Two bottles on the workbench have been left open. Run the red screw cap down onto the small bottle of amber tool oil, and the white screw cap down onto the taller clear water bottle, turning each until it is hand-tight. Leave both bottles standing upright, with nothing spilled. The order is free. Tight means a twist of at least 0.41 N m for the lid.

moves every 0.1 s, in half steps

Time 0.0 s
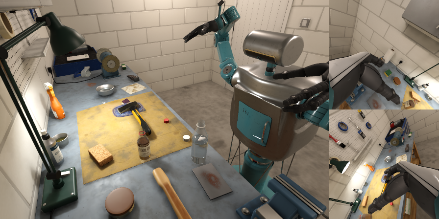C532 R537541492435528430439535571096t515488623i521606624m504606625e594560565 L571550347413539530524482595096t515512623i521394624m504394625e647580317

hold
R498502499
R493506495502494496500
R484514487505484493500
R474524480508474491500e472512505
R464532472511466490500e465516506
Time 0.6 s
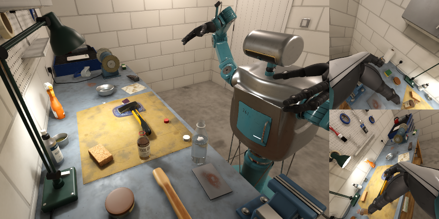C532 R534544489444533424433535565096t515488623i521606624m504606625e590562566 L571550347413539530524482595096t515512623i521394624m504394625e647580317

R459540463512456488500e454524506
R454550456510448487500e443532506
R452558451507440490500e436542507
R452564449501436494500e432550506
R455568448496436498500e429560502
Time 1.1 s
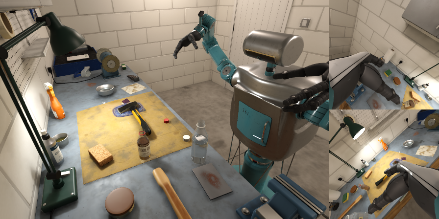C532 R524558477489543410413539529096t515488623i521606624m504606625e575571567 L571550347413539530524482595096t515512623i521394624m504394625e647580317

R454572445490436502500e429568498
R453576447483440508500e435576494
R456580451477446512500e441580490
R457584453474454515500e448588489
R458586456471466518500e454586485
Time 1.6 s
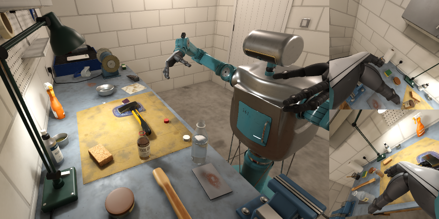C532 R514578464534530411408532476096t515488623i521606624m504606625e559590566 L571550347413539530524482595096t515512623i521394624m504394625e647580317

R461590459471476518500e468590484
R466590462472484519500e476584481
R472588464477492518500e483574479
R477586468480498515500e492568483
R482580471484500513500e495560482
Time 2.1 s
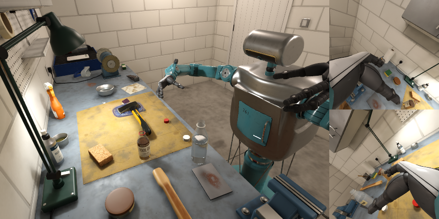C532 R506601454543515411410509458096t515488623i521606624m504606625e553612561 L571550347413539530524482595096t515512623i521394624m504394625e647580317

R488570477489502510500e499548487
R494554484492504508500e502536490
R497538488495504507500e503524493
R497522492
R499508497
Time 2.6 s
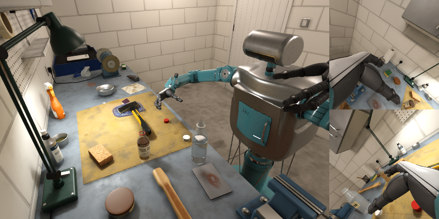C532 R504614449540511409408500460096t515488623i521606624m504606625e553622558 L571550347413539530524482595096t515512623i521394624m504394625e647580317

R500502500
hold
hold
hold
hold
Li501500500m501500500
Li502500500
Li502500500m502500500
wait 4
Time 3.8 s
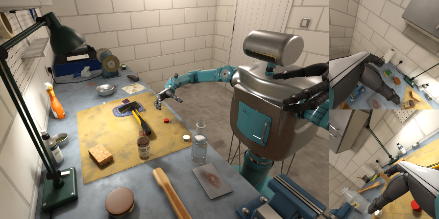C532 R504614449540511409408500460096t515488623i521606624m504606625e553622558 L571550347413539530524482595096t515512623i523395624m506394625e647580317

Rt500502501i500498501m500497500 L488498519495504496500t500498501i500506501m500503500
Rt500503501m500499500 L472496540491508490500t500492501i500511501m500508500
Rt500510503i500494502m500497501 L452494566485514485500t500488501i501514500m500512500e437448521
Rt500502501i500498501m500499500 L439492580483516479500t500487501i501512500m500512500e441428531
Rt500498500i500501500 L435490590481518479500i500511500m500512500e440420544
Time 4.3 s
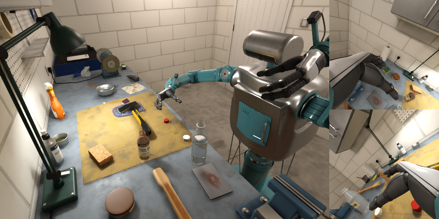C532 R504614449540511409408500460093t515494625i521601626m504604626e553622558 L562549360421551533531488594078t515501626i524410625m506406625e636570321

Rt500496499 L434490591479518478500i500506500m500512500e437424551
L433494591479518478500t500497498i500504500m500505500e437428560
L435494590481518479500t500492499i500502500m500504500e439434565
L437504590481518479500t500496500i500505500m500503500e436448568
L436518588481518479500t500499500i500501500m500502500
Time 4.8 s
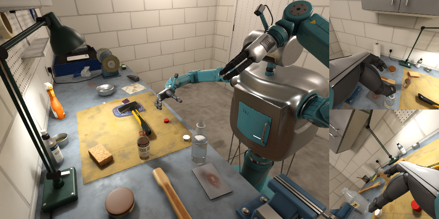C532 R504614449540511409408500460096t515490624i521604625m504604625e553622558 L546549384439572533545497589058t515491624i524418625m506417625e619552338

L439538580480518481500t500498500i500501500
L445554572480520481500t500489499i500504500m500505499
L454572561481520479500t500499500i500499500m501500500
L461588551481518479500t500501500m500499500
L469596541481518479500e457520525
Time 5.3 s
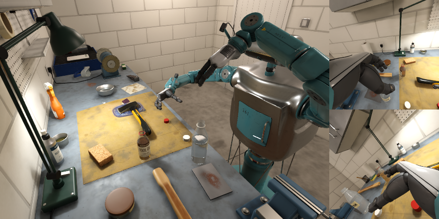C532 R504614449540511409408500460096t515490624i521604625m504604625e553622558 L533566402460588526559503581054t515488624i524419625m507419625e602552351

L473600536481518479500e461520525
L477600534479518478500
L475602533479518478500
L475602533481518479500
L475602533481518479500
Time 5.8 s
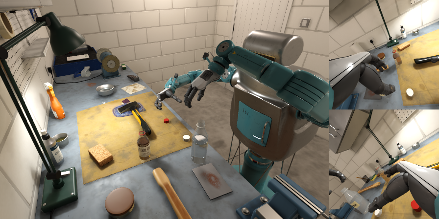C532 R504614449540511409408500460096t515490624i521604625m504604625e553622558 L527593411483598513572503569056t515489624i524418625m506418625e590559359

L476602531481518479500e458532543
L477604529481518479500
L480606526487514486500
L484602521492508492500
L492584514497504497500
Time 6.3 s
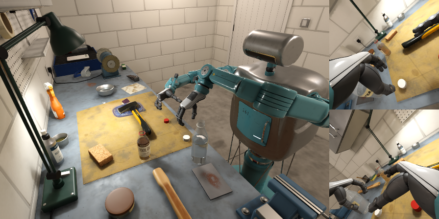C532 R504614449540511409408500460096t515490624i521604625m504604625e553622558 L522621417499600500581500559056t515489624i524418625m506418625e580570368

L497562507
L499534502500500500500
hold
hold
hold
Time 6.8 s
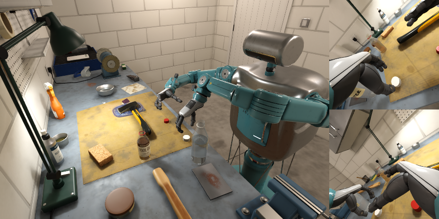C532 R504614449540511409408500460096t515490624i521604625m504604625e553622558 L522629418500600500581500558056t515489624i524418625m506418625e578574369

L501516498t500498500i500501500m500501500
L501534498t500492500i500504500m500503500
L499550497t500498500i500501500m500501500
L499556497t500492499i500504499m500504499e489546495
L501552498t500502500i500501500m500501500e490552493
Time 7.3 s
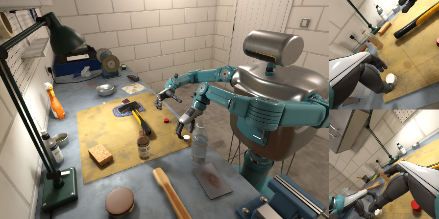C532 R504614449540511409408500460096t515490624i521604625m504604625e553622558 L522640418500600500581500558046t515482624i524422625m506421625e577581368

L500542500t500502500i500499500e493540497
L500528500i500499501e496522498
L500518500
L500508500
hold
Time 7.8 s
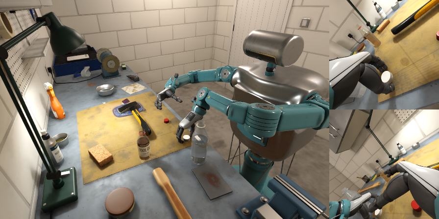C532 R504614449540511409408500460096t515490624i521604625m504604625e553622558 L521645418499600500581501558049t515485624i524421626m506421625e576586367

hold
Rt500503501i500498501 L500504500t500494500i500506499m500505500
Rt500507502i500495501m500498500 L500500500t500489500i500512500m500511500
Rt500502500i500499500m500499500 Lt500488500i500512500m500512500
Rt500505501i500498500m500498500 Lt500496500i500502500m500502500
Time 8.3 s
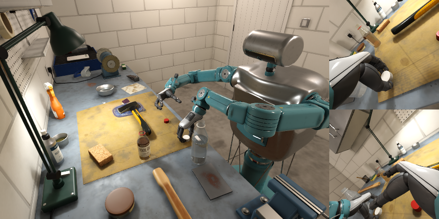C532 R504614449540511409408500460090t515495625i521597627m504602625e553622558 L521644418500600500581500558030t515477624i524432626m506431625e576586367

Rt500510502i500497501m500496501 Lt501485497i499507498m500506498
Rt500497499i500506498m500499500 L500500500t502477493i498511497m500510496
Rt500498499i500507498 L500490500t502475492i498513497m500512496
Rt500502500i500502500m500499500 L501474498i498513496m500513495
Rt500496500i500501500m500500499 L502448494500496500500t501484496i499510498m500510497
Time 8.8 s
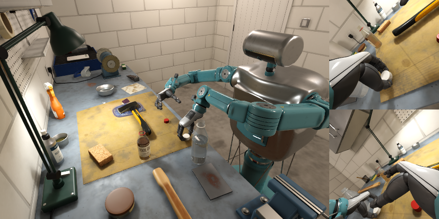C532 R504614449540511409408500460087t515499625i521600626m504600626e553622558 L522641417500600500581500558026t515473624i523433625m507432625e576585367

R502500496m500500499 L503424488500488500500t501487497i499507498m500508498
R508502482m500501500 L505406483500482500500t501488497
R517506461 L508398477500478500500t501489497i499505498m499506498e515440506
R527508438 L507394473498476499500t501490498i500504499
R533510423500502500500 L507396473498474499500t500491498m500505498e533408519
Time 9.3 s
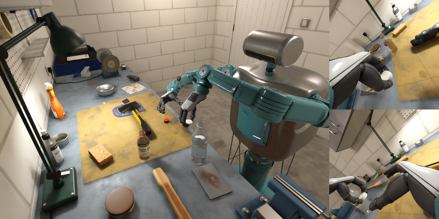C532 R508616439540511409408500460093t515493624i521601626m504601625e549621555 L523615412500600500569500572027t515474624i524433625m506432625e579572368

R532510427 L509414473501478498500e537412516
R531508439 L509426473500482500500m500505499e536428511
R528508440500498500500 L509436469500484500500e529448508
R530510430 L512438451500480500500e537450496
R533512418 L519442430500478500500e537460479
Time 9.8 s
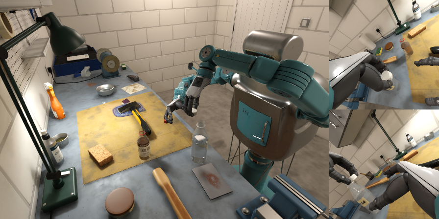C532 R517618421541511409409500459093t515493624i521601626m504601625e541626544 L526596402500600500555500584027t515474624i524433625m506432625e589554370

R535510413 L524462419500480500500e537476459
R535510415 L524488419500484500500e530492450
R530510430500502500500 L517506440498490499500
R522508449 L510508463
R512504472 L505506485
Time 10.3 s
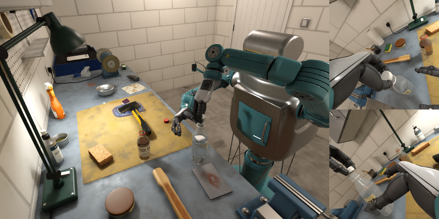C532 R524620403540511409408500460093t515493624i521601626m504601625e540645522 L531594386500600500546500589027t515474624i524433625m506432625e596551360

hold
hold
R500500500
hold
hold
R508502482t500503500i500501500m500498500
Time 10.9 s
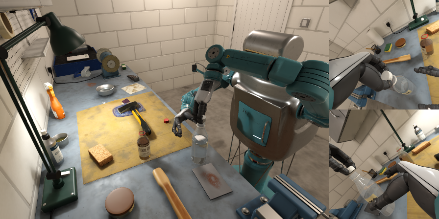C532 R524620402540511409408500460093t515493624i521601626m504601625e540646521 L531594386500600500546500589027t515474624i524433625m506432625e596552359

R518504458t500506500i500498500m500495500
R529508432i500498500m500495500
R537510420t500505500i500500499m500495500
R535510424t500505500m500495500e516526418
R527508438t500505500m500495500
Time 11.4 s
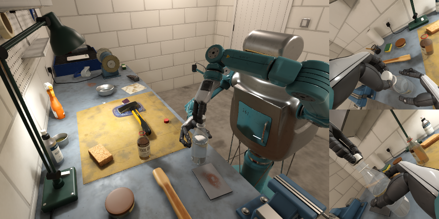C532 R532622385540511409408500460078t515501624i521595627m504594625e543653502 L531594386500600500546500589027t515474624i524433625m506432625e596552359

R518504458t500505500i500509498m500495500
R511504474t500505500m500495500
R505502489t500505500m500495500
Rt500505500m500495500
Rt500504500m500495500
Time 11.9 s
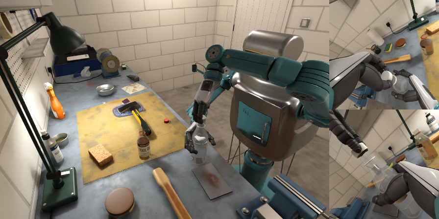C532 R534623379540511409408500460070t515509624i521602625m504586625e545655495 L531594386500600500546500589027t515474624i524433625m506432625e596552359

Rt500504500m500495500
Rt500504500m500495500
Rm500495500
Rt500503500m500495500
Rt500503500m500495500
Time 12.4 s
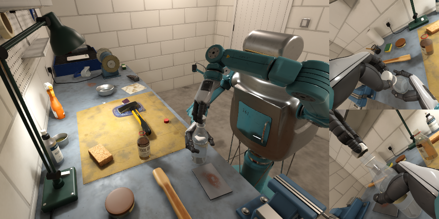C532 R534623379540511409408500460061t515514624i521602625m504578625e545655495 L531594386500600500546500589027t515474624i524433625m506432625e596552359

Rm500495500
R500500500t500498500m500495500
Rm500495500
Rm500495500 Lt501492498i499504499m500505498
Rm500495500
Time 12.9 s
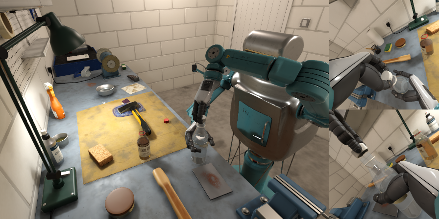C532 R534623379540511409408500460058t515513624i521602625m504570625e545655495 L531594386500600500546500589027t515474624i524433625m506432625e596552359

Rt500499500m500495500
Rm500495500 Lt501490498m500505498
Rm500495500 Lt501489498m500506498
Rm500495500 Lt501488497i499505499
Rm500495500
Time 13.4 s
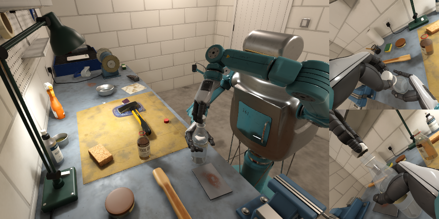C532 R534623379540511409408500460055t515512624i521602625m504562625e545655495 L531594386500600500546500589027t516474624i524433625m506432625e596552359

Rm500497500
Rt500507500i500497501m500498499
Rt501517498i500490502m500496497 Lt500489498
Rt502526495i500484503m500493496
Ri500486502m500491496
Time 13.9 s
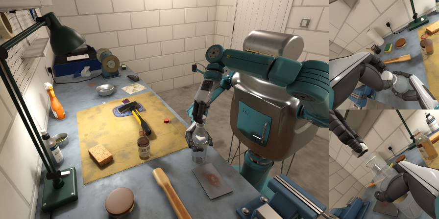C532 R534623379540511409408500460038t516523623i521593628m504560624e545655495 L531594386500600500546500589027t516474624i524433625m506432625e596552359

Rt500519496i500488501m500486495
Ri500491500m501485495 Lt500490497
Ri500494500m501486495 Li499504499m500505498
Ri500498500 Lt500491498
Lt500490498
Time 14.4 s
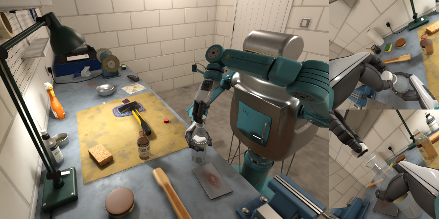C532 R534623379540511409408500460032t516525623i521584628m505559625e545655495 L531594386500600500546500589027t516475624i524433625m506432625e596552359

Lt500488497i499505499m500506498
L498502499
L496506498
L498508499
L500510500
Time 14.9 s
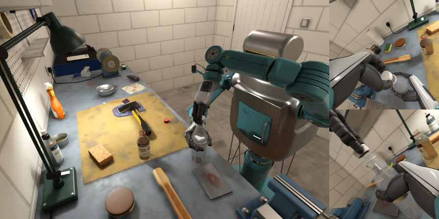C532 R534623379540511409408500460032t516525623i521585628m505559625e545655495 L530595386500600500546500589027t515474624i523433625m506432625e596552359

L500510500
L498512499
Li500506499m500507498
Lt501486497i500507499m500508498
Lt501484496i499508498m500510497
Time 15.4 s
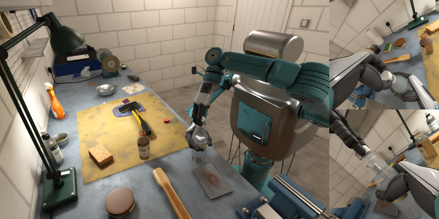C532 R535623379540511409408500460032t516525623i521585628m505559625e545655495 L530597386500600500546500589026t515474624i524434625m506432625e595553358

L500506500t501483496
Rt499517496m500487495 L500504500t501485496i499507498m500509496
L500498500t502486497i499506499m500509497
L500492500
L500490500t501487497m499508497
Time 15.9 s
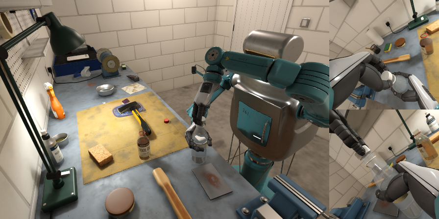C532 R534623379539511409408500460032t516525623i521585628m504559625e545655495 L530596386500600500546500589026t515474624i524434626m507432625e596552359

L500490500t500492498i499503499m500505498
L500492500
Lt500493499i499502499
hold
Lt501491498i500503499
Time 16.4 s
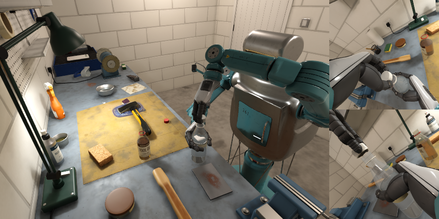C532 R534623379539511409408500460032t516525623i521585628m504559625e545655495 L530594386500600500546500589027t515475624i523434625m507432625e596552359

Lt501490498
Rt498516497
L498502499
L498504499
L496506500
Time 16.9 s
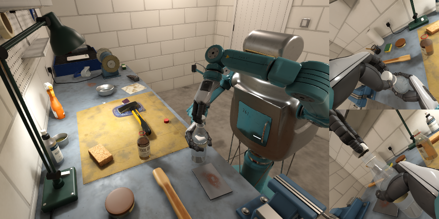C532 R534623379539511409408500460033t515525623i521585628m504559625e545655495 L530595386500600500546500589027t515475624i524434625m507432625e596552359

L497508501
L498510499
L501512498
L501512498
Lt501490498i499504499
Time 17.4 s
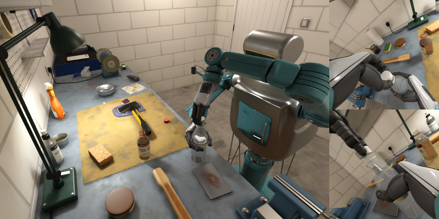C532 R534623379539511409408500460033t515525623i521585628m504559625e545655495 L530597386500600500546500589027t515475624i524434625m507432625e595553358

L498506499t501488497i499505499m499506498
Lt501490498i499504499
hold
hold
L500504500m500505499
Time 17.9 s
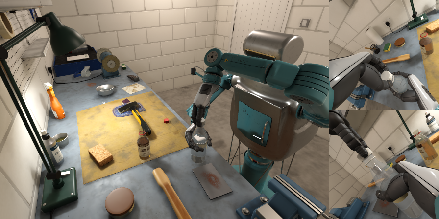C532 R534623379540511409408500460033t515525623i521585628m504559625e545655495 L530598386500600500546500589027t515475624i524434625m506432625e595553358

L500508500
L498510499
R501504498 L498508499500504500500
L498506499500526500500t501489497m500506498
L500506500500552500500t501488497i499504499e525506458
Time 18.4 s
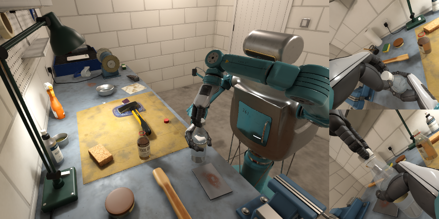C532 R534623379540511409408500460032t515525623i521585628m504559625e545655495 L530599386500600499553501585026t516475624i524434625m506433625e596554356

L501506498501580498500t500486497i499505499m500507498
L501506498501600498500t500485497e545530421
L501506498500608500500t500484496i499506498m500508497
L501506498500608500500t500485496i499505499
L501506498501608498500m500507498
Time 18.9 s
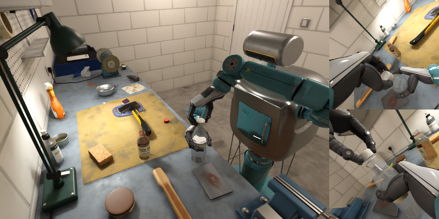C532 R534623379539511409408500460032t515525623i521585628m504559625e545655495 L530599387500600499599500517026t516474624i523435625m506433625e605562339

L501506498501610498500e512558457
L499506497502610501500t499486497i500505499
L499506497502610501500
L500508496500608500500t499487497m500506498
L500508496500610500500t499487497i499504499
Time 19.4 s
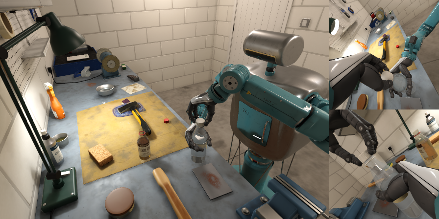C532 R534623379539511409408500460032t515525623i521585628m504559625e545655495 L531599386500600499569500427026t516475624i524435625m506433625e602577333

L499506497501610498500t499488497
L497508497501610498500t498489497i499503499m501505498e430510566
L497508497500610500500e429494583
L499506497500604500500t498488497
L498506499498576499500t498486497i499506499m500507499
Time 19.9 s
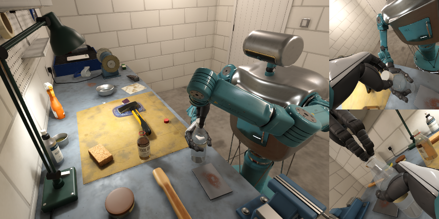C532 R534623379539511409408500460032t515525623i521585628m504559625e545655495 L531599386499600501479501402027t516474624i524434625m507432624e585579351

L500506500498548499500t499484496i499507499m499508498e474478556
L500508500498534499500e488466543
L497506497498526499500t499485496i499506499e495456541
L495506496500516500500t499486497i499505499m500507498
Lt499487497
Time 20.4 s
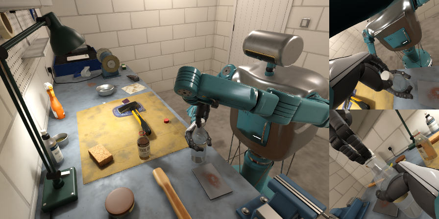C532 R534623379539511409408500460032t515525623i521585628m504559625e545655495 L531599386500600500451500413026t515474624i524434625m506432625e581571363

Lt499488497i499504499m501506498
L498506499t498489497
Rt499515497i500498500m501488495 Li500504499
Lm500506499
Lt499492498i500503499m500504499
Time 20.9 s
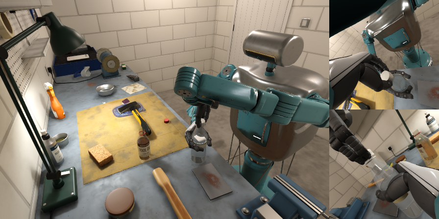C532 R534623379539511409408500460032t515525623i521585628m504559625e545655495 L531599386500600501450501413026t515474624i524434625m507432625e581571363

Lt500497500i499501500m500502500
L496506498498498499500t500501500i499499500m500500499
Lt500501500i499498500m500499500
L498506499500494500500t500502500i500498500m500498500
L498504499500474500500t500502500i500498500m500498500e522490459
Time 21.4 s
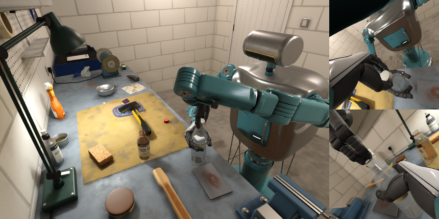C532 R534623379540511409408500460032t515525623i521585628m504559625e545655495 L531600386500600500452500412031t515476624i524432625m507430625e582572362

L498502499500450500500t500506500i500493500m500494500
L500500500500424500500i500491500
L500498500499406502500i500494500
L500496500501398503500i500499500m500499501
L501498503502394501500
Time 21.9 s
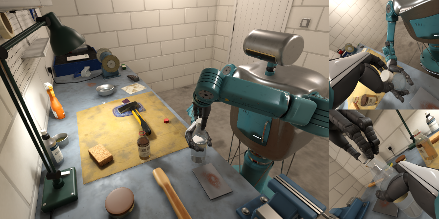C532 R534623379540511409408500460032t515525623i521585628m504559625e545654496 L531600386500600499519499402043t515482624i524424625m507424625e597567342

L499498502502394501500e582452461
L499498502501394503500
L499498502501394503500e566422513
L497498501502396501500
L497498501502398501500e538404573
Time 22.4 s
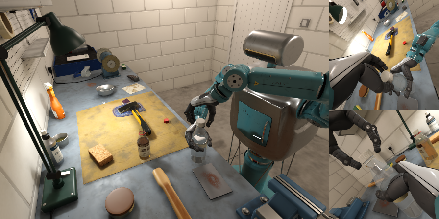C532 R534623379540511409408500460032t515525623i521585628m504559625e545655495 L531600386500600499591499459043t515482624i524424625m507424626e615550341

L498500499502400501500e522418581
L498498499500416500500e504452563
L496500498500436500500e488480538
L496500498499464502500
hold
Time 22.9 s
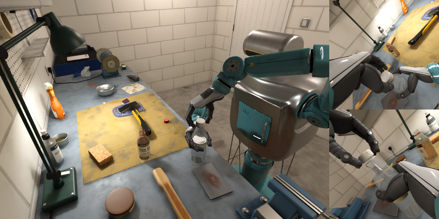C532 R534623379540511409408500460032t515525623i521585628m504559625e545655495 L530599386500600500597500523043t515482624i524424625m507424626e616538355

L502500501500498500500
hold
Lt500497500i500502500m500503500
Lt500492500i500508500m500508500e498508490
Lt500488500i500512500m500513500
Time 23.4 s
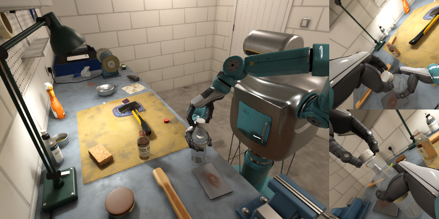C532 R534623379539511409408500460032t515525623i521585628m504559625e545655495 L530599387500600500597500524037t515479624i524427625m507428626e616539355

Lt500492500i500508500m500505500e496512485
Lt501495498i500500499m499501498
Lt502484495i499503498m499506496e495512487
Lt503475492i498508497m499511495
Li499510497e495512487
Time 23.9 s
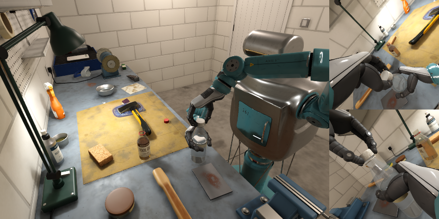C532 R534623379540511409408500460032t515525623i521585628m504559625e545655495 L530599386500600500597500524026t515474624i523433625m506432625e615541352

Lt502475492i499511497m500514495
Li499512497e496510489
L500498500500504500500i498511497e494516484
L501498498500524500500e496532463
L501500498500552500500
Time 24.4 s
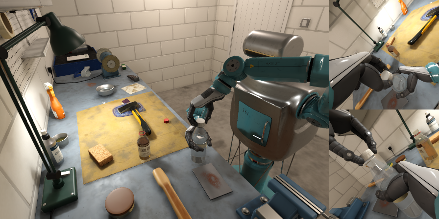C532 R534623379540511409408500460032t515525623i521585628m504559625e545655495 L530599386500600500598500517025t516474624i524434625m506433625e614546347

L501500498501580498500
L500500500501598498500t500477493i499509498m499512496
L499500497502606501500t500481495i499507499m499510497e478576456
R500502500t500515497m500489496 L501500498502610501500t500478493i499508498m500511496
L501500498500612500500t500476492i499510497m500513495
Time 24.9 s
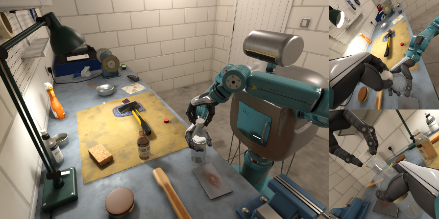C532 R534623379539512409408500460032t515525623i521585628m504559625e545655495 L531599386500600500578500437026t516473624i524434625m506433625e609564335

L498500499500608500500t500475491i499511496
L500500500500586500500e445530531
L502500501500558500500t497475491
L502500501500530500500t493476492
hold
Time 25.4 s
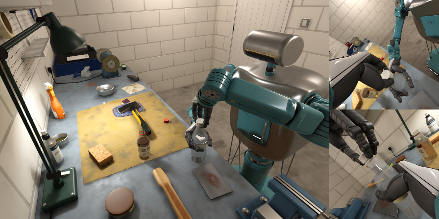C532 R534623379539511409408499461033t515525623i521585628m504559625e546655495 L531600386500600501524501403024t522473624i524433625m505434625e597572340

Lt491476492
hold
L502500501498504499500t490476491m501511496
L502500501498530499500
L500500500500556500500
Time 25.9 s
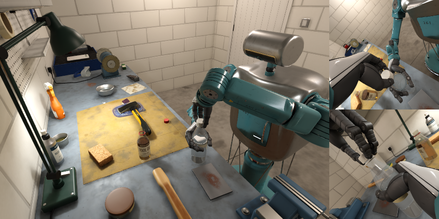C532 R535623379539511408408499461033t515525623i521585628m504559625e546655495 L531600386500600500516500401025t521473624i524433625m506434625e595573341

L500500500500548500500t489476491
hold
Lt487476491m500510496
hold
L500500500500504500500
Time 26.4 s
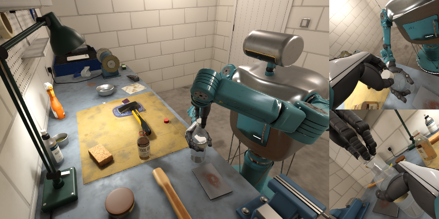C532 R534623379538511408408499462032t515525623i521585628m504559625e546656495 L531600386500600500497500400024t521473624i524433625m505435625e591574346

L501500498500512500500t486476491m501510496
L501500498498520499500
L500500500498516499500
hold
hold
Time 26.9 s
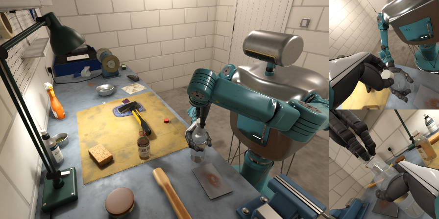C532 R534623379538511408408499462032t515525623i521585628m504559625e546656495 L531600386500600500488500401024t521473624i524432625m505435624e589574348

Rt499512498i500499500m501491497 L503500499498500499500t491480493i499510497m501507497
Rt500504499m500497499 L502500501498496499500t495492498i500504499m500503499
Rt500499500i500501500m500501500 L502500501500494500500t500501500i500499500m500499500
Rt500499500 L501498498500494500500t499501500i500499500m500499500
Rt500499500i500502501m500501500 L501498498500494500500t499502500i500498500m500498500
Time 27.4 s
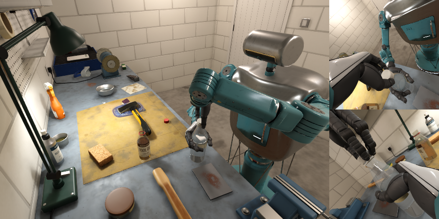C532 R534623379539511408408500461037t515522623i521586628m504561625e546655495 L531599386500600500493500400028t522475624i524431625m505434624e590574347

Ri500502501m500502500 L500500500500492500500t499502500i500498500m500497500e509490493
R500500500t500496501i500505500m500506500 L500500500500490500500t498505500i500495500m500494500e510492491
Rt500486501i500511498m500513500 L500498500500492500500t496510500i500490500m501488500
Rt500478500i500513496m500526500 L498500499500494500500t495509500i500492500
Rt500472498i500514495m500531500 Li500497500
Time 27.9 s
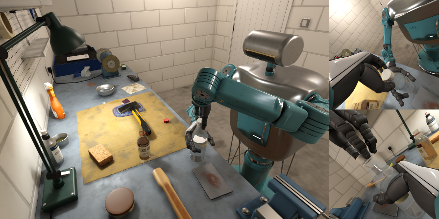C532 R534623379540511409408500460066t515507624i521599626m504576626e545655496 L531599386500600500500500400047t518484624i524421625m506422625e592573345

Rt500484500i500512496 L502500501500500500500t497502500
Rt500496500i500511496m500512499 Lm500500501
Rt500504501i500508497 L501496498
Rt500506501i500496501m500498500 L501490498
R497498507t500507502i500490504m500495501 L500482500
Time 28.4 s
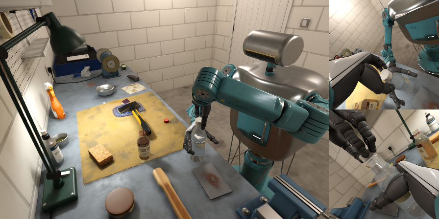C532 R534623379540511409408500460095t515494624i521610623m504599625e545655496 L531598386500600500500500400050t516486624i524421625m506421625e592573345

R492496518m500496500 L498476504i500499500
R485494535t500505501i500496501m500497500 L496464509500498500500
R475490552t500505500i500497501 L492456518500496500500
R465486570t500505500i500497501m500502500 L482458536500490500500
R455484583502500501500t500493498i500499499m500506500e473458593 L475464552500482500500
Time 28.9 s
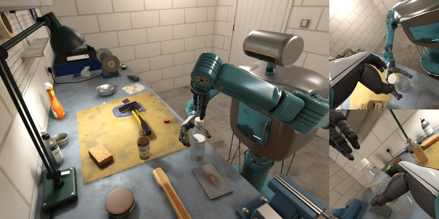C532 R529621390539511409408500460079t515503626i521600626m504594625e542652507 L529589390500600500504500400050t516486624i524421625m506421626e589568351

R449482589502502501500i500500499e474446600 L470478565500478500500
R443482591502504501500i500501499 L468494569500476500500
R440484588504502502500 L465508570500476500500e485492535
R437484586504502502500 L465518570500476500500e488490534
R435484585504502502500 L468524569500476500500
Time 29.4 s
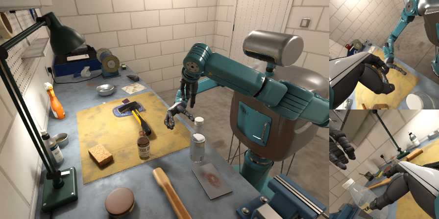C532 R514617414537514408407500462088t515495624i521595627m504600625e538635533 L521588408501600500525500403050t516486624i524421625m506421626e585565362

R435484585504502502500 L471530568499476502500
R433486584504504500500 L470536565501476503500
R431486584503504499500 L469540563502476501500
R432484582502504501500 L471540562500476500500
R434484583504504502500 L471542562500476500500
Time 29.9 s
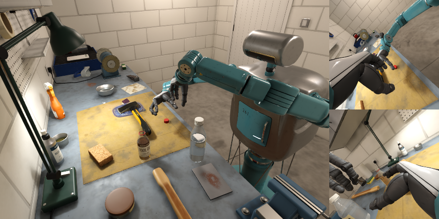C532 R496613436534517407406500466088t515495624i521595627m504600625e541619549 L513597425501600500546499411050t516486624i524421625m506421626e581567369

R434486583 L471542562501478503500
R429490578502502501500 L470542559501476503500
R422498569502502501500 L471544562500476500500
R414506559504504502500 L471544562500476500500
R406516542504504502500 L472546560500476500500e481528549
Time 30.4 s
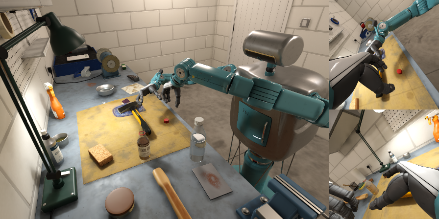C532 R476611456531520407405500468088t515495624i521595627m504600625e542621548 L505609441500600500564500423050t516486624i524421625m506421626e577570381

R406526525504504502500 L472548555499476502500
R423530508 L473552554500478500500
R444524500502502501500 L477554549500478500500e489540550
R470514498502502501500 L485556539501478503500e487542531
R490506498 L489554526501480503500e490536518
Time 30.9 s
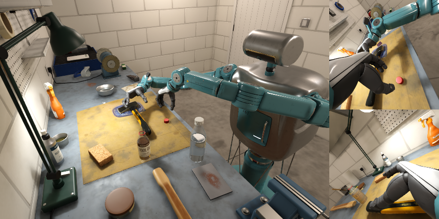C532 R459617459530522407405500469088t515495624i521595627m504600625e533624535 L499623455500600500579500438050t516486624i524421625m506421626e573580394

L494544513500486500500e494528508
L498530506500490500500e499518497
L500516500
hold
hold
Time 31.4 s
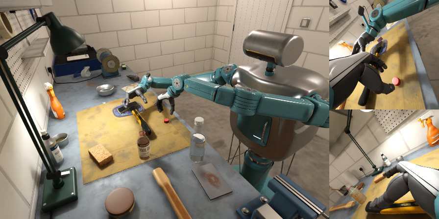C532 R458617459529522407405500470088t515495624i521595627m504600625e534624535 L498630456500600500583500445050t516486624i524421625m506421626e572584395

hold
L502516501t500497500i500502500m500503499
L500534500i500501500m500502499e497526492
L500546500t500490499i499505500m500505499e494536493
L500550500t500499500i500501500m501500500
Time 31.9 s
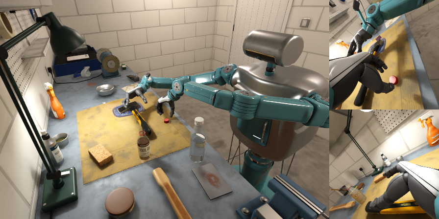C532 R458617459529522407405500470088t515495624i521595627m504600625e534624535 L498636456500600500583500445044t516481624i524423625m506423625e572588394

R500500500 L500548500t500494499i500504500m500503500
L500540500t499503501i500500501m500499501e497532497
L500528500
L500518500i500499500
hold
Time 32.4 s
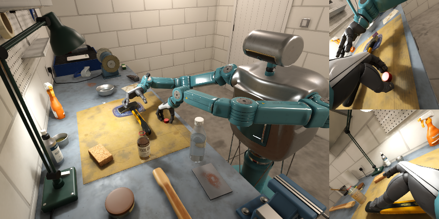C532 R458617459529522407405500470088t515495624i521595627m504600625e534624535 L498644456500600500583500445043t515482625i524424626m506424625e571595393

L500506500
hold
Lt500501500
Rt500502500i500506498m500498500 Lt500496500i500503500m500503500
Ri500504498 L500504500t500491500i500509500m500509500
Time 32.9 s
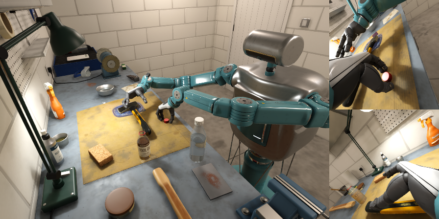C532 R459617459529522407405500470087t515495624i521595627m504599625e534624535 L498644456500600500583500445043t515482625i524425625m506424625e571595394

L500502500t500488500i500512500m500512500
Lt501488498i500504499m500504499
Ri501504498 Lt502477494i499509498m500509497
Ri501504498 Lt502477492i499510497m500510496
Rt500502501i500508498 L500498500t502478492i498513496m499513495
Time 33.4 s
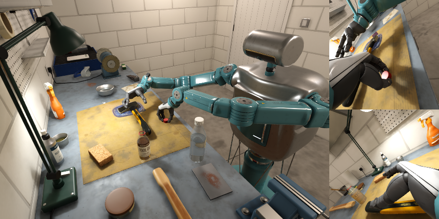C532 R458617459529522407405500470085t515497624i521595627m504598625e534624535 L498645456500600500583500445020t516469623i524434625m506433625e571595394

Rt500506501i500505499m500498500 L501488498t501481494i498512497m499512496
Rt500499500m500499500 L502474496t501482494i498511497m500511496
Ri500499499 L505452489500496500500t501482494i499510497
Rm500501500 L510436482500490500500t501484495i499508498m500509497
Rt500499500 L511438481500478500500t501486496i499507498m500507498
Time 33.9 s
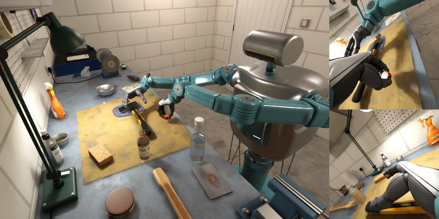C532 R458617459529522407405500470086t515497625i521598626m504597625e534624535 L499635454500600500585500448019t516469624i524436625m506434625e571590391

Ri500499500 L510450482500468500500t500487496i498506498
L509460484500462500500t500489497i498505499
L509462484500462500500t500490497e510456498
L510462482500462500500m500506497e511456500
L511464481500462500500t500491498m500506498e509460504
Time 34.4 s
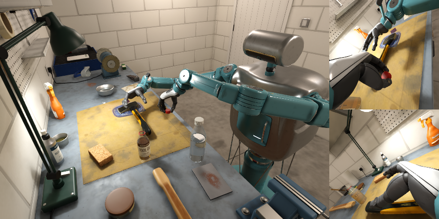C532 R458617459529522407405500470086t515497625i521597626m504597625e534624535 L502624450500600500597500478020t515470624i523435625m506434625e574578388

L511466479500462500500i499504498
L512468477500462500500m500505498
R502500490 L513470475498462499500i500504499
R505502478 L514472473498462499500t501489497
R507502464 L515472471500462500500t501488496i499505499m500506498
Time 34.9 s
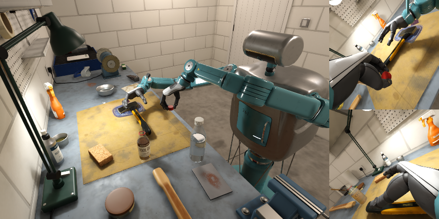C532 R459617457529522407405500470086t515497625i521597626m504597625e533625535 L505615443500600500599500513020t515470624i524436625m506434625e576570389

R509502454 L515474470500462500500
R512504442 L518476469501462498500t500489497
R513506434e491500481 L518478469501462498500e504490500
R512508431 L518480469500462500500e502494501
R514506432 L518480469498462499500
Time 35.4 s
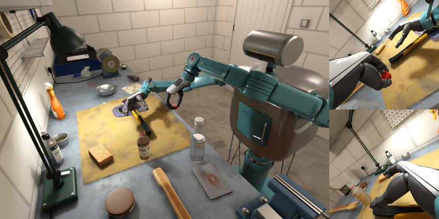C532 R462619441529522407405500470086t515497625i521597626m504598625e531626530 L510609435500600501589500546020t515470624i524436625m506434625e578566389

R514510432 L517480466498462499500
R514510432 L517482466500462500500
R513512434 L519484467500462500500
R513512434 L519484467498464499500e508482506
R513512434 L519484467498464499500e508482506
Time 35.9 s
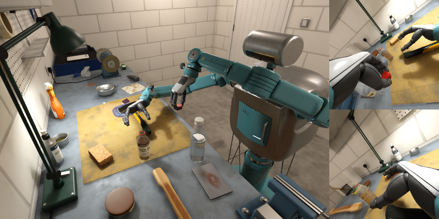C532 R465621423529522407405500470086t515497625i521597626m504598625e529627521 L514604426500600500568500574020t515470624i523436625m506434625e580563389

R513514434 L520484465500462500500e507484505
R511516439 L518486462500462500500
R509512449 L518486462500464500500
R508510462 L516488468500474500500
R506506472 L513490475499484497500
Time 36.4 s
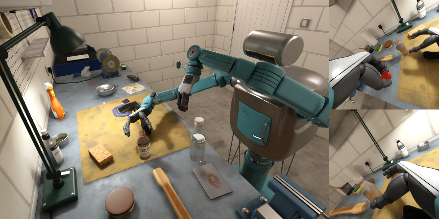C532 R468625409529522407405500470086t515497625i521597626m504598625e527629512 L519600417499600500541500591020t515470624i523436625m506434625e581560388

R502504486 L508494486
L503498497500498500500
hold
hold
hold
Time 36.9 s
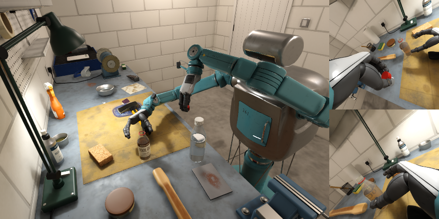C532 R468625407529522407405500470086t515497625i521597626m504598625e527629511 L520600415500600500538500592020t515470624i523436625m506434625e581560387

R507504479t500504500i500496500m500495500
R515510456
R524518430i500496500m500495500
R528522414t500503500i500497500m500495500e495496446
R527520418t500503500i500497500m500495500e495494446
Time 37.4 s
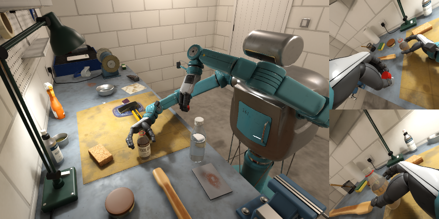C532 R474629391530522407405500470074t515502625i521591626m504590625e526629502 L520600415500600500538500592020t515470624i523436625m506434625e581560387

R520514434t500503500i500497500m500495500e498498454
R512512457t500503500i500497500m500495500e502502466
R509506473t500503500i500497500m500495500
R505502489t500503500i500497500m500495500
Rt500503500i500496500m500495500
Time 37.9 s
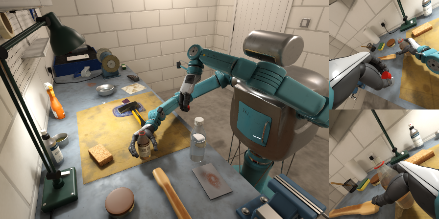C532 R476631383529522407405500470063t515506625i521587626m504582625e526629494 L520600415500600500538500592020t515470624i523436625m506434625e581560387

Rt500503500m500495500
R500500500t500503500i500496500m500495500
Rt500503500i500496500m500495500
Rt500503500i500496500m500495500
Rt500504500i501496500m500495500
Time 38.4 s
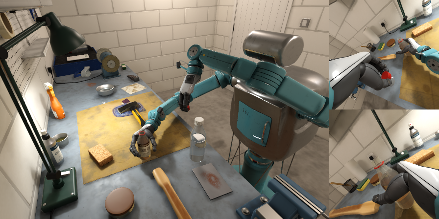C532 R476631383529522407405500470052t515510625i521581626m504574625e526629494 L520600415500600500538500592020t515470624i523436625m506434625e581560387

Rt500504500i501495500m500495500
Rt500504500i500495500m500495500
Rt500505500i500494500m500495500
Rt500505500i500494500m500495500
Rt500505500i500494500m500495500
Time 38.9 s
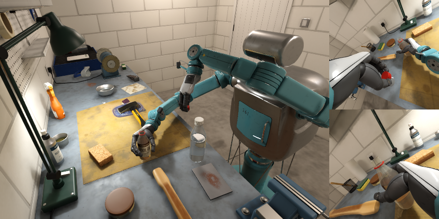C532 R476631383529522407405500470037t515517625i521572626m504566626e526629494 L520600415500600500538500592020t515470624i523436625m506434625e581560387

Rt500505500i500494500m500495500
Rt500506500i500494500m500494500 Li499506498m501506498
Rt500506500i500494500m500494500
Rt500506500i500494500m500494500
Rt500506500i500493500m500494500
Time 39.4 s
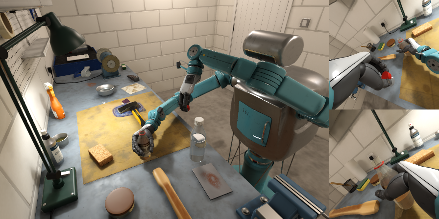C532 R476631383529522407405500470021t515525625i521563626m504557626e526629494 L520600415500600500538500592020t514470624i524436625m506434625e581560387

Rt500501500i500499500m500494500
Ri500500499m500494499
Rt500509498i499493498m500499499
Rt501520495i499486496m500497497
Rt502528491i499481494m501495497
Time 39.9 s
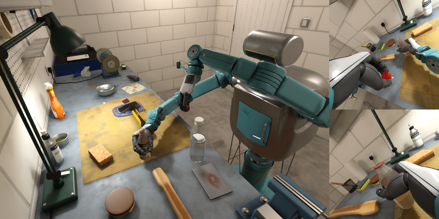C532 R476631383529522407405500470010t515530624i521558624m504551623e526629494 L520600415500600500538500592020t514470624i524436625m506434625e581560387

Rt503527491i499483494m501494497
hold
Rt503523492i499487495m500499499
hold
hold
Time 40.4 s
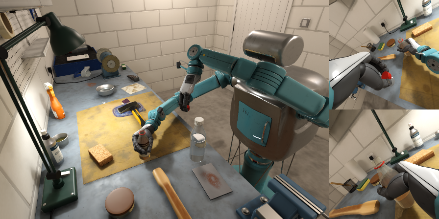C532 R476631383529522407405500470003t515533623i520555623m505547621e526629494 L520600415500600500538500592020t514470624i524436625m506434625e581560387

R502496501
R504490502
R511484505
R518480510
R530482515i500489496m500499499
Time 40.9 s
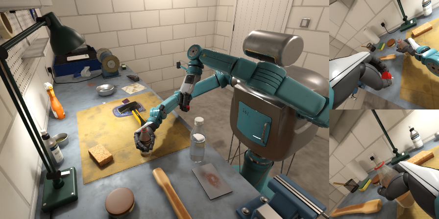C532 R479628384529522407405500470003t514533622i520555623m505547621e525628497 L520600415500600500538500592020t514470624i524436625m506434625e581560387

R543488521
R560494528
R569496532
R575498534 L500500500
R576498535
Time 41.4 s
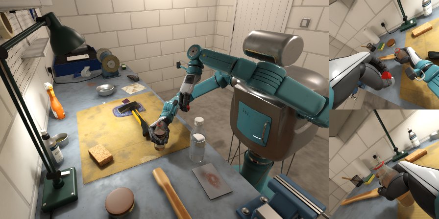C532 R496627392529522407404500471002t514533622i521555623m505546621e530636508 L520600415500600500538500592020t514470624i524436625m506434625e581560387

R576498535 Lt502489497
R576500537e528528541
R576500535t505521493i499489497m500498499e528524541
R573500534
R564504528
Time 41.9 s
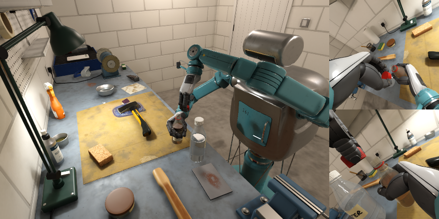C532 R515627401529522407404500471003t514533622i521556624m505546620e538644518 L520600415500600500538500592020t515470624i524436625m506434625e581560387

R551508524
R537512516 L500504500
R526516511 L500510500
R515516506 L500518500
R507512503 L500522500
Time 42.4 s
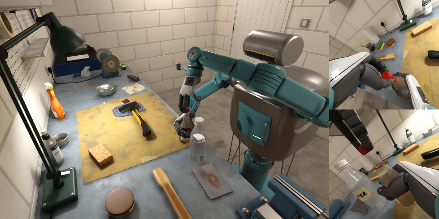C532 R523630405529522407405500470003t514533622i521557624m505546620e544649523 L520602415500600500539500592020t515470624i524436625m506434625e581561387

R502506501 L500522500
L500520500
R500500500 L500512500
hold
hold
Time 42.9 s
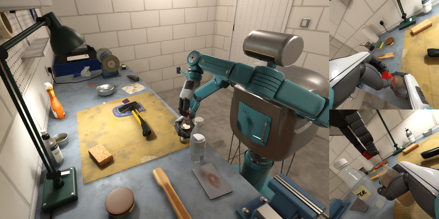C532 R523631405529522407405500470003t514533622i521557624m505546620e544649523 L520606415500600500538500592020t515470624i524436625m506434625e580562386

L503502499
Rt506521493 L503506497
L503510499
L500512500
L500512500
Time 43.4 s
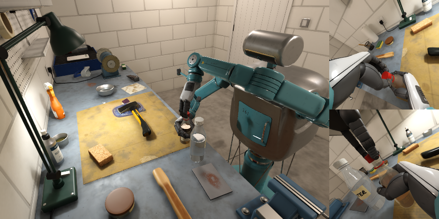C532 R523631405529522407405500470003t516533622i521557624m505546620e544649523 L520608415500600500538500592020t515470624i524436625m506434625e580563385

L500512500
hold
L500502500
hold
hold
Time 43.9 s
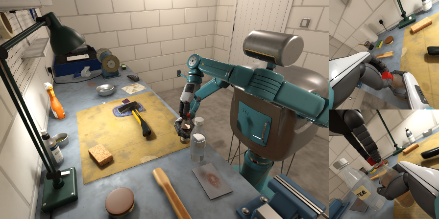C532 R523631405529522407405500470003t516533622i521557624m505545620e544649523 L520609415500600500538500592020t515470624i524436625m507434625e579564384

R500502500t503521493m500498499 L500504500
L500508500
R500502500 L500508500
L500508500500504500500
L500508500500526500500e508490477
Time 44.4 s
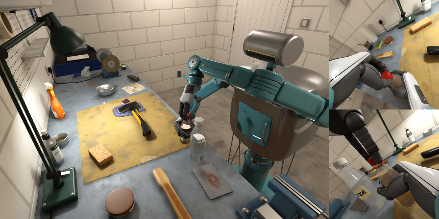C532 R523631405529522407405500470003t516533622i521557624m505545620e544649523 L520610415499600500541500591020t516470624i524436624m507435624e579564384

R500502500 L500508500501552498500
L503506499501580498500t500487496
L502508501501600498500
L502508501500608500500t499486496m500506498e528514401
L502506501500608500500i499506498
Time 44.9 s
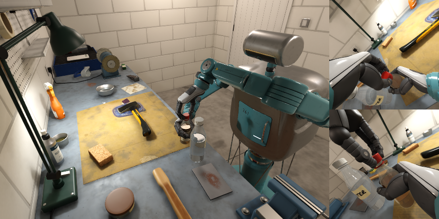C532 R523631405529522407405500470003t516533622i521557624m505545620e544649523 L521610415500600500594500535020t516470624i523436624m506435624e585563365

L503506499501610498500
L501508498501610498500
L501508498500610500500t500485496m500507498
L500506500500610500500
L499506497501608498500
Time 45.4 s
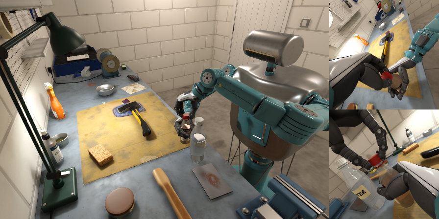C532 R523631405529522407405500470003t516533622i521557624m505545620e544649523 L521611415500600499581500441020t516470624i523437624m507435624e588577348

L499508497501608498500e474552515
Rt502520493 L498508499500610500500e463542541
L498506499500610500500e457528564
L498506499501602498500t499486496
L500508500501596498500e460490598
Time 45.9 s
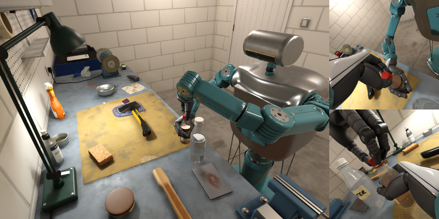C532 R523631405529522407405500470003t516533622i521557624m505545620e544649523 L521611414500600500500500400020t516470624i524437624m507435624e579586360

L499508502500584500500e467472606
L497508501500568500500e477470614
L500506500500546500500e484482593
hold
L500506500
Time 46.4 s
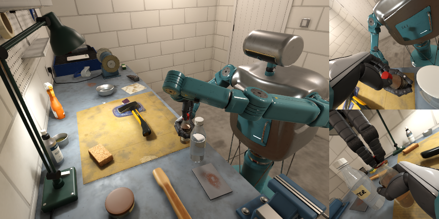C532 R523631405529522407405500470002t516533622i521557624m505545620e544649523 L521611414500600500458500409020t516470624i524437624m507435624e573580382

Rt501520494m500498498
Lt498487496i499505499m500506498
Lt499494498i500502499m500503499
Lt500501500i500500499m500501500
Li500499500m500499500
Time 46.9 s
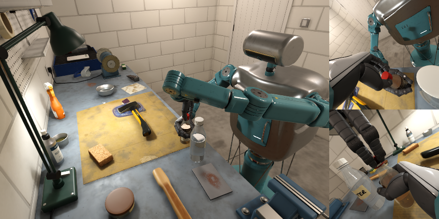C532 R523631405529522407405500470003t515533622i521557624m505544619e544649523 L521611414500600500458500409022t516472624i524436624m507435624e573580382

L497506501500498500500t500501500i500498500m500498500
L497504501500484500500t500501500i500498500m500497500e506498461
L500502500500464500500t500503500i500497500m500496500
L503500499500444500500t499507500i500494501m500496501
Rm500499500 L502500501500420500500t499506500i500494501m500496501
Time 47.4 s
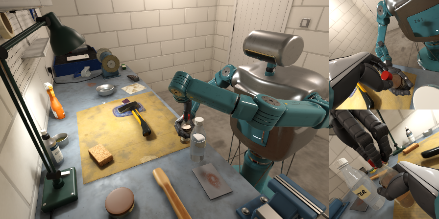C532 R523631405529522407405500470003t515533622i521556624m505544619e544649523 L521612415500600499488499401033t516477624i524430625m507429625e576580369

L500498500502404501500t499503500i500497501e553480392
L500498500502394501500
L502498501502392501500i500499500
L500498504502394501500e553424473
Re499498502 L499498502502396501500
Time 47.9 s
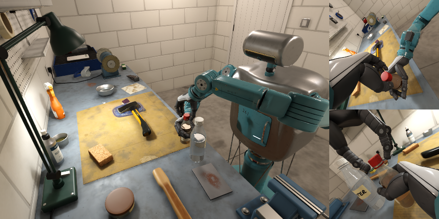C532 R523631405529522407405500470003t515533622i521556624m505545619e544649523 L521612415500600499574499433037t515479624i524427625m507428625e590569350

L499498502502398501500
L501496503502400501500
L499502502502396501500
L496500500502390501500e494456585
L497498501499404502500
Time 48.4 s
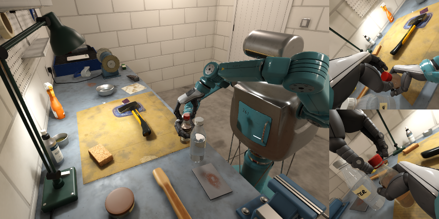C532 R523631405529522407405500470003t515532622i521556624m505545619e544649523 L521611415500600500598500520037t515479624i524427625m507428625e595548366

L497498501500426500500
L498500499500456500500
L499500502500482500500
L500500500
hold
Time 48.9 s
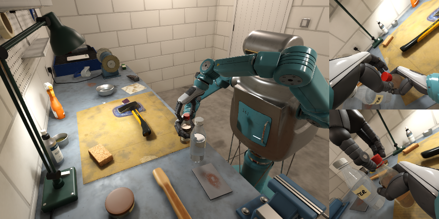C532 R523631405529522407405500470003t515532622i521556624m505545619e544649523 L520611415500600500589500546037t515479624i524427625m507428625e593547375

Lt500499500m500501500
L500500500t500493500i500505500m500507500
L500498500t500488500i500511500m500512500
Lt500489500i500511500m500511500
Lt500499500m500501500
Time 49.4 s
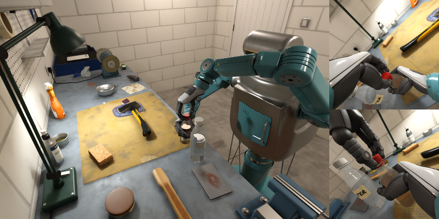C532 R523631405529522407405500470003t515532622i521556624m505545619e544649523 L521611415500600500589500545022t515473625i524437625m507435627e593547375

Lt501490497i499500499m499505497
Lt502479493i498504498m499510495
L500500500t502478492i499505497m499511495
Lt501481494i499507498m500512496
hold
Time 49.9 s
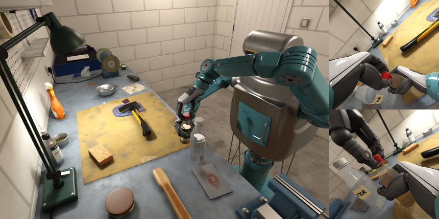C532 R523631405530522407405500470003t515532622i521556624m505545619e544649523 L521611415500600500589500545020t516470624i523437624m506435626e593547375

hold
L498498499502518501500
L500500500502540501500
L501500498500564500500
L500500500500584500500
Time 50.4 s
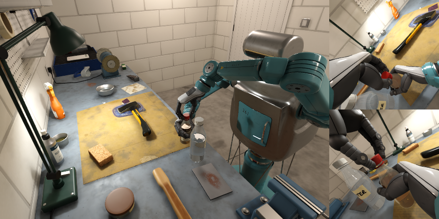C532 R523631405529522407405500470003t515532622i521556624m505544619e544649523 L521611415500600500599500512020t517471624i523437625m507436626e594549367

L500500500500594500500
L501500498500596500500t499481494m499511495e495564426
L500500500501596498500t499480493i499507498m499512495
L500500500500596500500t499479493
L501500498500598500500t499477492i499508497m500513494
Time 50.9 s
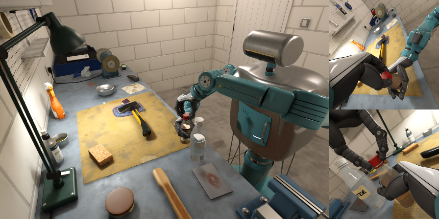C532 R523631405529522407405500470003t515532622i521556624m505544619e544649523 L521611415500600500574500432019t516470624i523437625m506436626e591567350

L501498498500596500500t500475491i499510497m500514494
L500498500500580500500t499474490e466546524
L501500503500556500500
L503498503500530500500t494475490
L502498501500512500500
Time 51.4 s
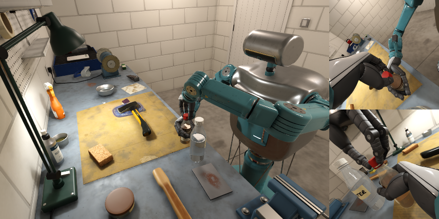C532 R523631405529522407404500471003t515532623i521556624m505544619e544649523 L521611415500600501531501405017t522469624i524437625m506437625e584578353

Lt491476491
hold
hold
Lt490476490
hold
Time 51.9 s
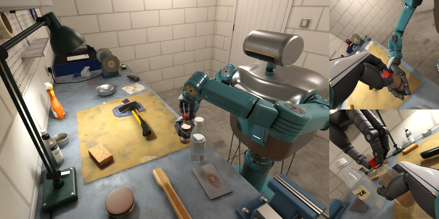C532 R523631405528522407404500471003t515532623i521556624m505544619e544649523 L521611414500600500530500405018t521469624i524437625m506437625e584578353

Lt489476490
hold
Lt488476490
hold
hold
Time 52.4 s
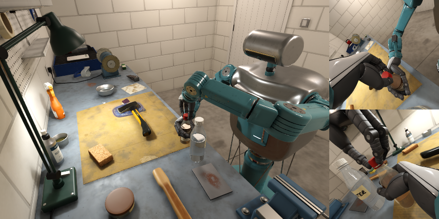C532 R523631405528522407404500471003t515532623i521556624m505544619e545649523 L521611415500600500531500405018t520469624i524437625m506437625e584578353

hold
L498498499500506500500t488476490i499509497
L498498499500524500500
L500498500500538500500
L499498502500530500500
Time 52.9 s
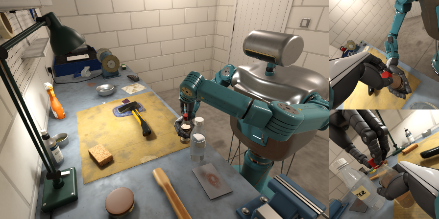C532 R523631405528522407404500471003t516532623i521555624m505544619e544649523 L521611414500600501515501401018t520469624i524437625m505437625e582580356

hold
hold
R503502499
L500498500500504500500
L500498500500510500500
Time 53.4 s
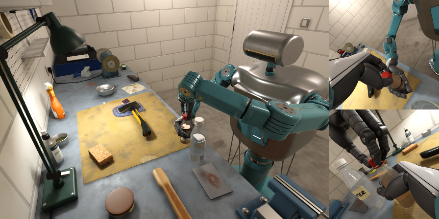C532 R523631405528522407404500471003t516532623i521555624m505544619e545649523 L521611415500600500511501401018t520469624i524437625m505437625e581581358

L500498500500514500500
L500498500498512499500
hold
L502498501500504500500
hold
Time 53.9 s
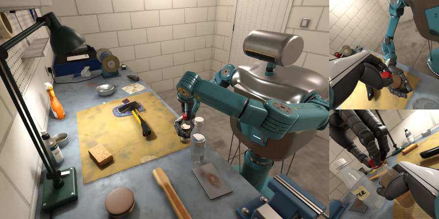C532 R523631405528522407404500471003t516532623i521555624m505544619e545649523 L521611414500600500506500400017t520469624i524437625m505437625e580581359

L500498500
Lt495482494i499506498m501511495
Rt500522493m500501500 L500496500500500500500t496494498i500502499m500504498
L500496500500496500500t499500500i500499500m500499500
L500496500500492500500t497501500i500499500m500498500
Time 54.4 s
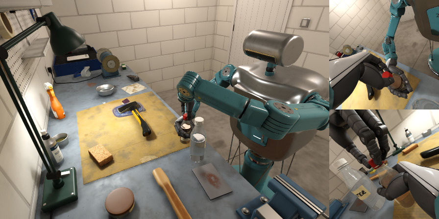C532 R523631405529522407404500471003t515532623i521555624m505545619e544649523 L521611415500600500509500400020t523471624i524436625m505436625e580581359

L500498500498492499500t497502500i500498500m500497500
L500498500498492499500t497502500i500498500m500497500
L498498499500490500500t497505500i500494500m500494500
L499500497500490500500t495512500i500489501m500489500e506490492
L500498500500492500500t495517500i500484501m501485500
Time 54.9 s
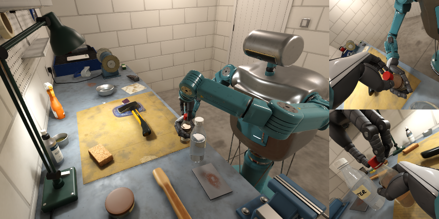C532 R523631405529522407405500470003t514532623i521555624m505545619e544649523 L521610414500600500517500401040t518480624i524426625m505426625e582579357

L500494500i500487500m501487500
L500488500500498500500
R498502499 L501474498
R498500499 L503462499500498500500
R498496499 L506452496500488500500
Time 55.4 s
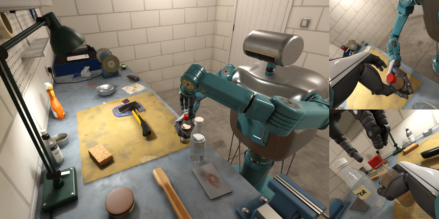C532 R523631405529522407405500470003t514532623i521555624m505545619e544649523 L521604414500600500520500402060t515491624i524416625m506416625e582576357

R496492498 L509448493500478500500
R493486497 L511450490500470500500
R487482494t505521494m500499500 L511456490500464500500e532462477
R474482489 L514460488500462500500e534462476
R461484483 L514460488500462500500e535462480
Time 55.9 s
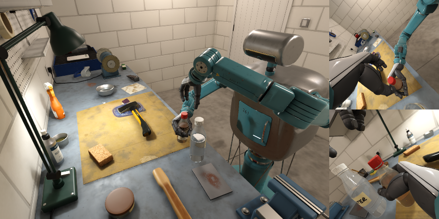C532 R519628403529522407405500470003t513532623i521555624m505545620e542646521 L525592412500600500548500413061t515491624i524416625m506416625e589567353

R443492475 L513462486501462498500e536464483
R427494468t505522493i499488495 L514460487500462500500
R418498463 L518462488500462500500
R413498460 L516462487500462500500
R411500459t506522493i499491497m500498499 L512466488500466500500
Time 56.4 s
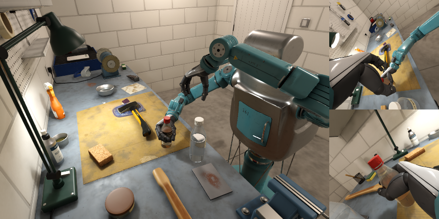C532 R499627394530522407405500470002t513532622i521553622m505545620e533639513 L528581408500600500576500435061t515491624i524416625m506416625e598558349

R412500462e463446456 L513470490500470500500
R416500462 L510478491500478500500
R421500466502502501500 L507486494500484500500
R436506472 L503494497
R451510481
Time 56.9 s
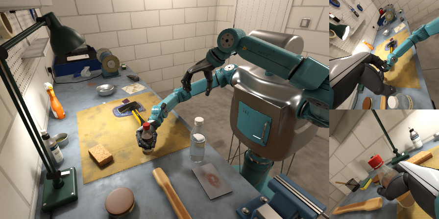C532 R479628385529522407405500470002t515532623i521554623m504545619e525626500 L530577406500600500585500447061t515491624i524416625m506416625e602553349

R468516488
R482516492
R491514496
R496510498
R498506499
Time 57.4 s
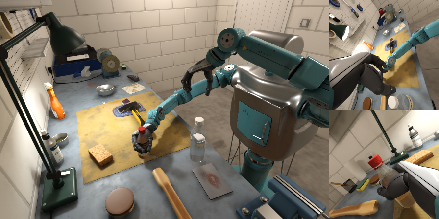C532 R476631384529522407405500470002t515532623i521554623m504545619e525627495 L530577407500600500585500447061t515491624i524416625m506416625e602553349

hold
hold
hold
hold
hold
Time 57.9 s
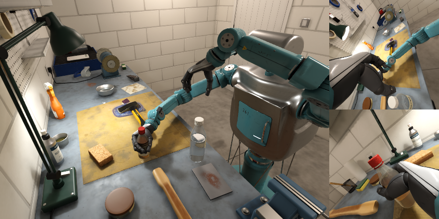C532 R476631384529523407405500470002t515532623i521555623m504545619e525627495 L530577407500600500585500447061t515491624i524416625m506416625e602553349

hold
hold
Rt501511497i499495498
Rt499500500i500499500m500499500
Rt500499500i500501500m500501500
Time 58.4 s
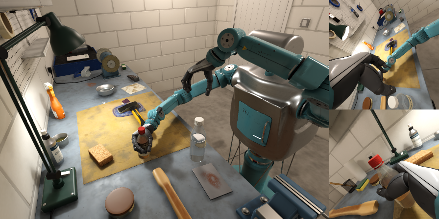C532 R475631384529523407405500470006t515529623i521556623m504545620e525627495 L530577407500600500585500447061t515491624i524416625m506416625e602553349

Rt501500500i500501500m500502500
Rt501501500i500501500m500503500
Rt501500500i500502500m500503500
Rt500492500i500510501m499516503
Rt500484500i500520501m499522504
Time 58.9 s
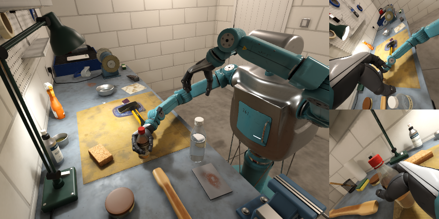C532 R476631384529523407405500470022t515524623i521565624m504556621e525627495 L530577407500600500585500447061t515491624i524416625m506416625e602553349

Rt500479501i499526501m500525505
Rt500481501i500522500m500522503
Rt500486501i500517501m500523502
Rt500489500i500511500m500519500
Rt500492500i500506500m500514500
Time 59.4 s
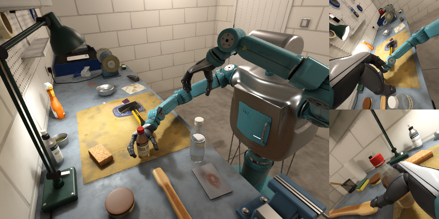C532 R476631384529523407405500470081t515498625i521595625m504592626e525627495 L530577407500600500585500447061t515491624i524416625m506416625e602553349

Rt500497500
hold
hold
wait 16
R498498504
R498496510
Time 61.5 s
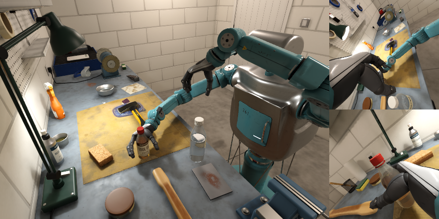C532 R475631384529523407405500470086t515496625i521597625m504597626e525627495 L530577407500600500585500447061t515491624i524416625m506416625e602553349

R493494521
R489490535
R485484550
R482478562
R480468572e498486556
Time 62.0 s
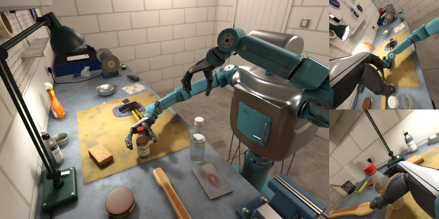C532 R472627394529523407404500470086t515496625i521597625m504597626e525626504 L530577407500600500585500447061t515491624i524416625m506416625e602553349

R482458577e498480560
R486448577e501478559 L500500500
R491440570e502474555
R494440559
R499452543
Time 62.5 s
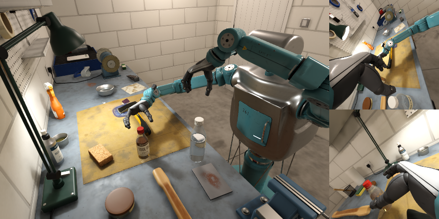C532 R469614413529523407404500470086t515496625i521597625m504597626e525620518 L530577407500600500585500447061t515491624i524416625m506416625e602553349

R502470527
R500486511
R499496502
hold
hold
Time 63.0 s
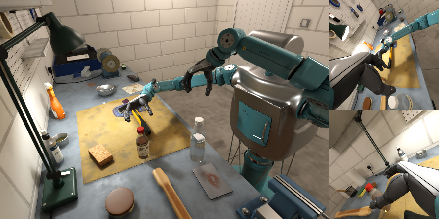C532 R469610417529523407405500470086t515496625i521597625m504597626e525618521 L530577406500600500585500447061t515491624i524416625m506416625e602553349

L500500500
hold
hold
hold
hold
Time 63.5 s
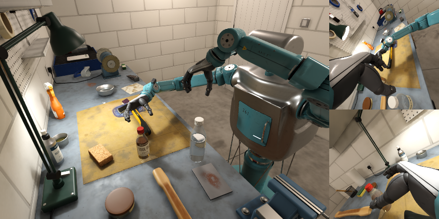C532 R469610417529523407405500470086t515496625i521597625m504597626e525618521 L530577407500600500585500447061t515491624i524416625m506416625e602553349

done
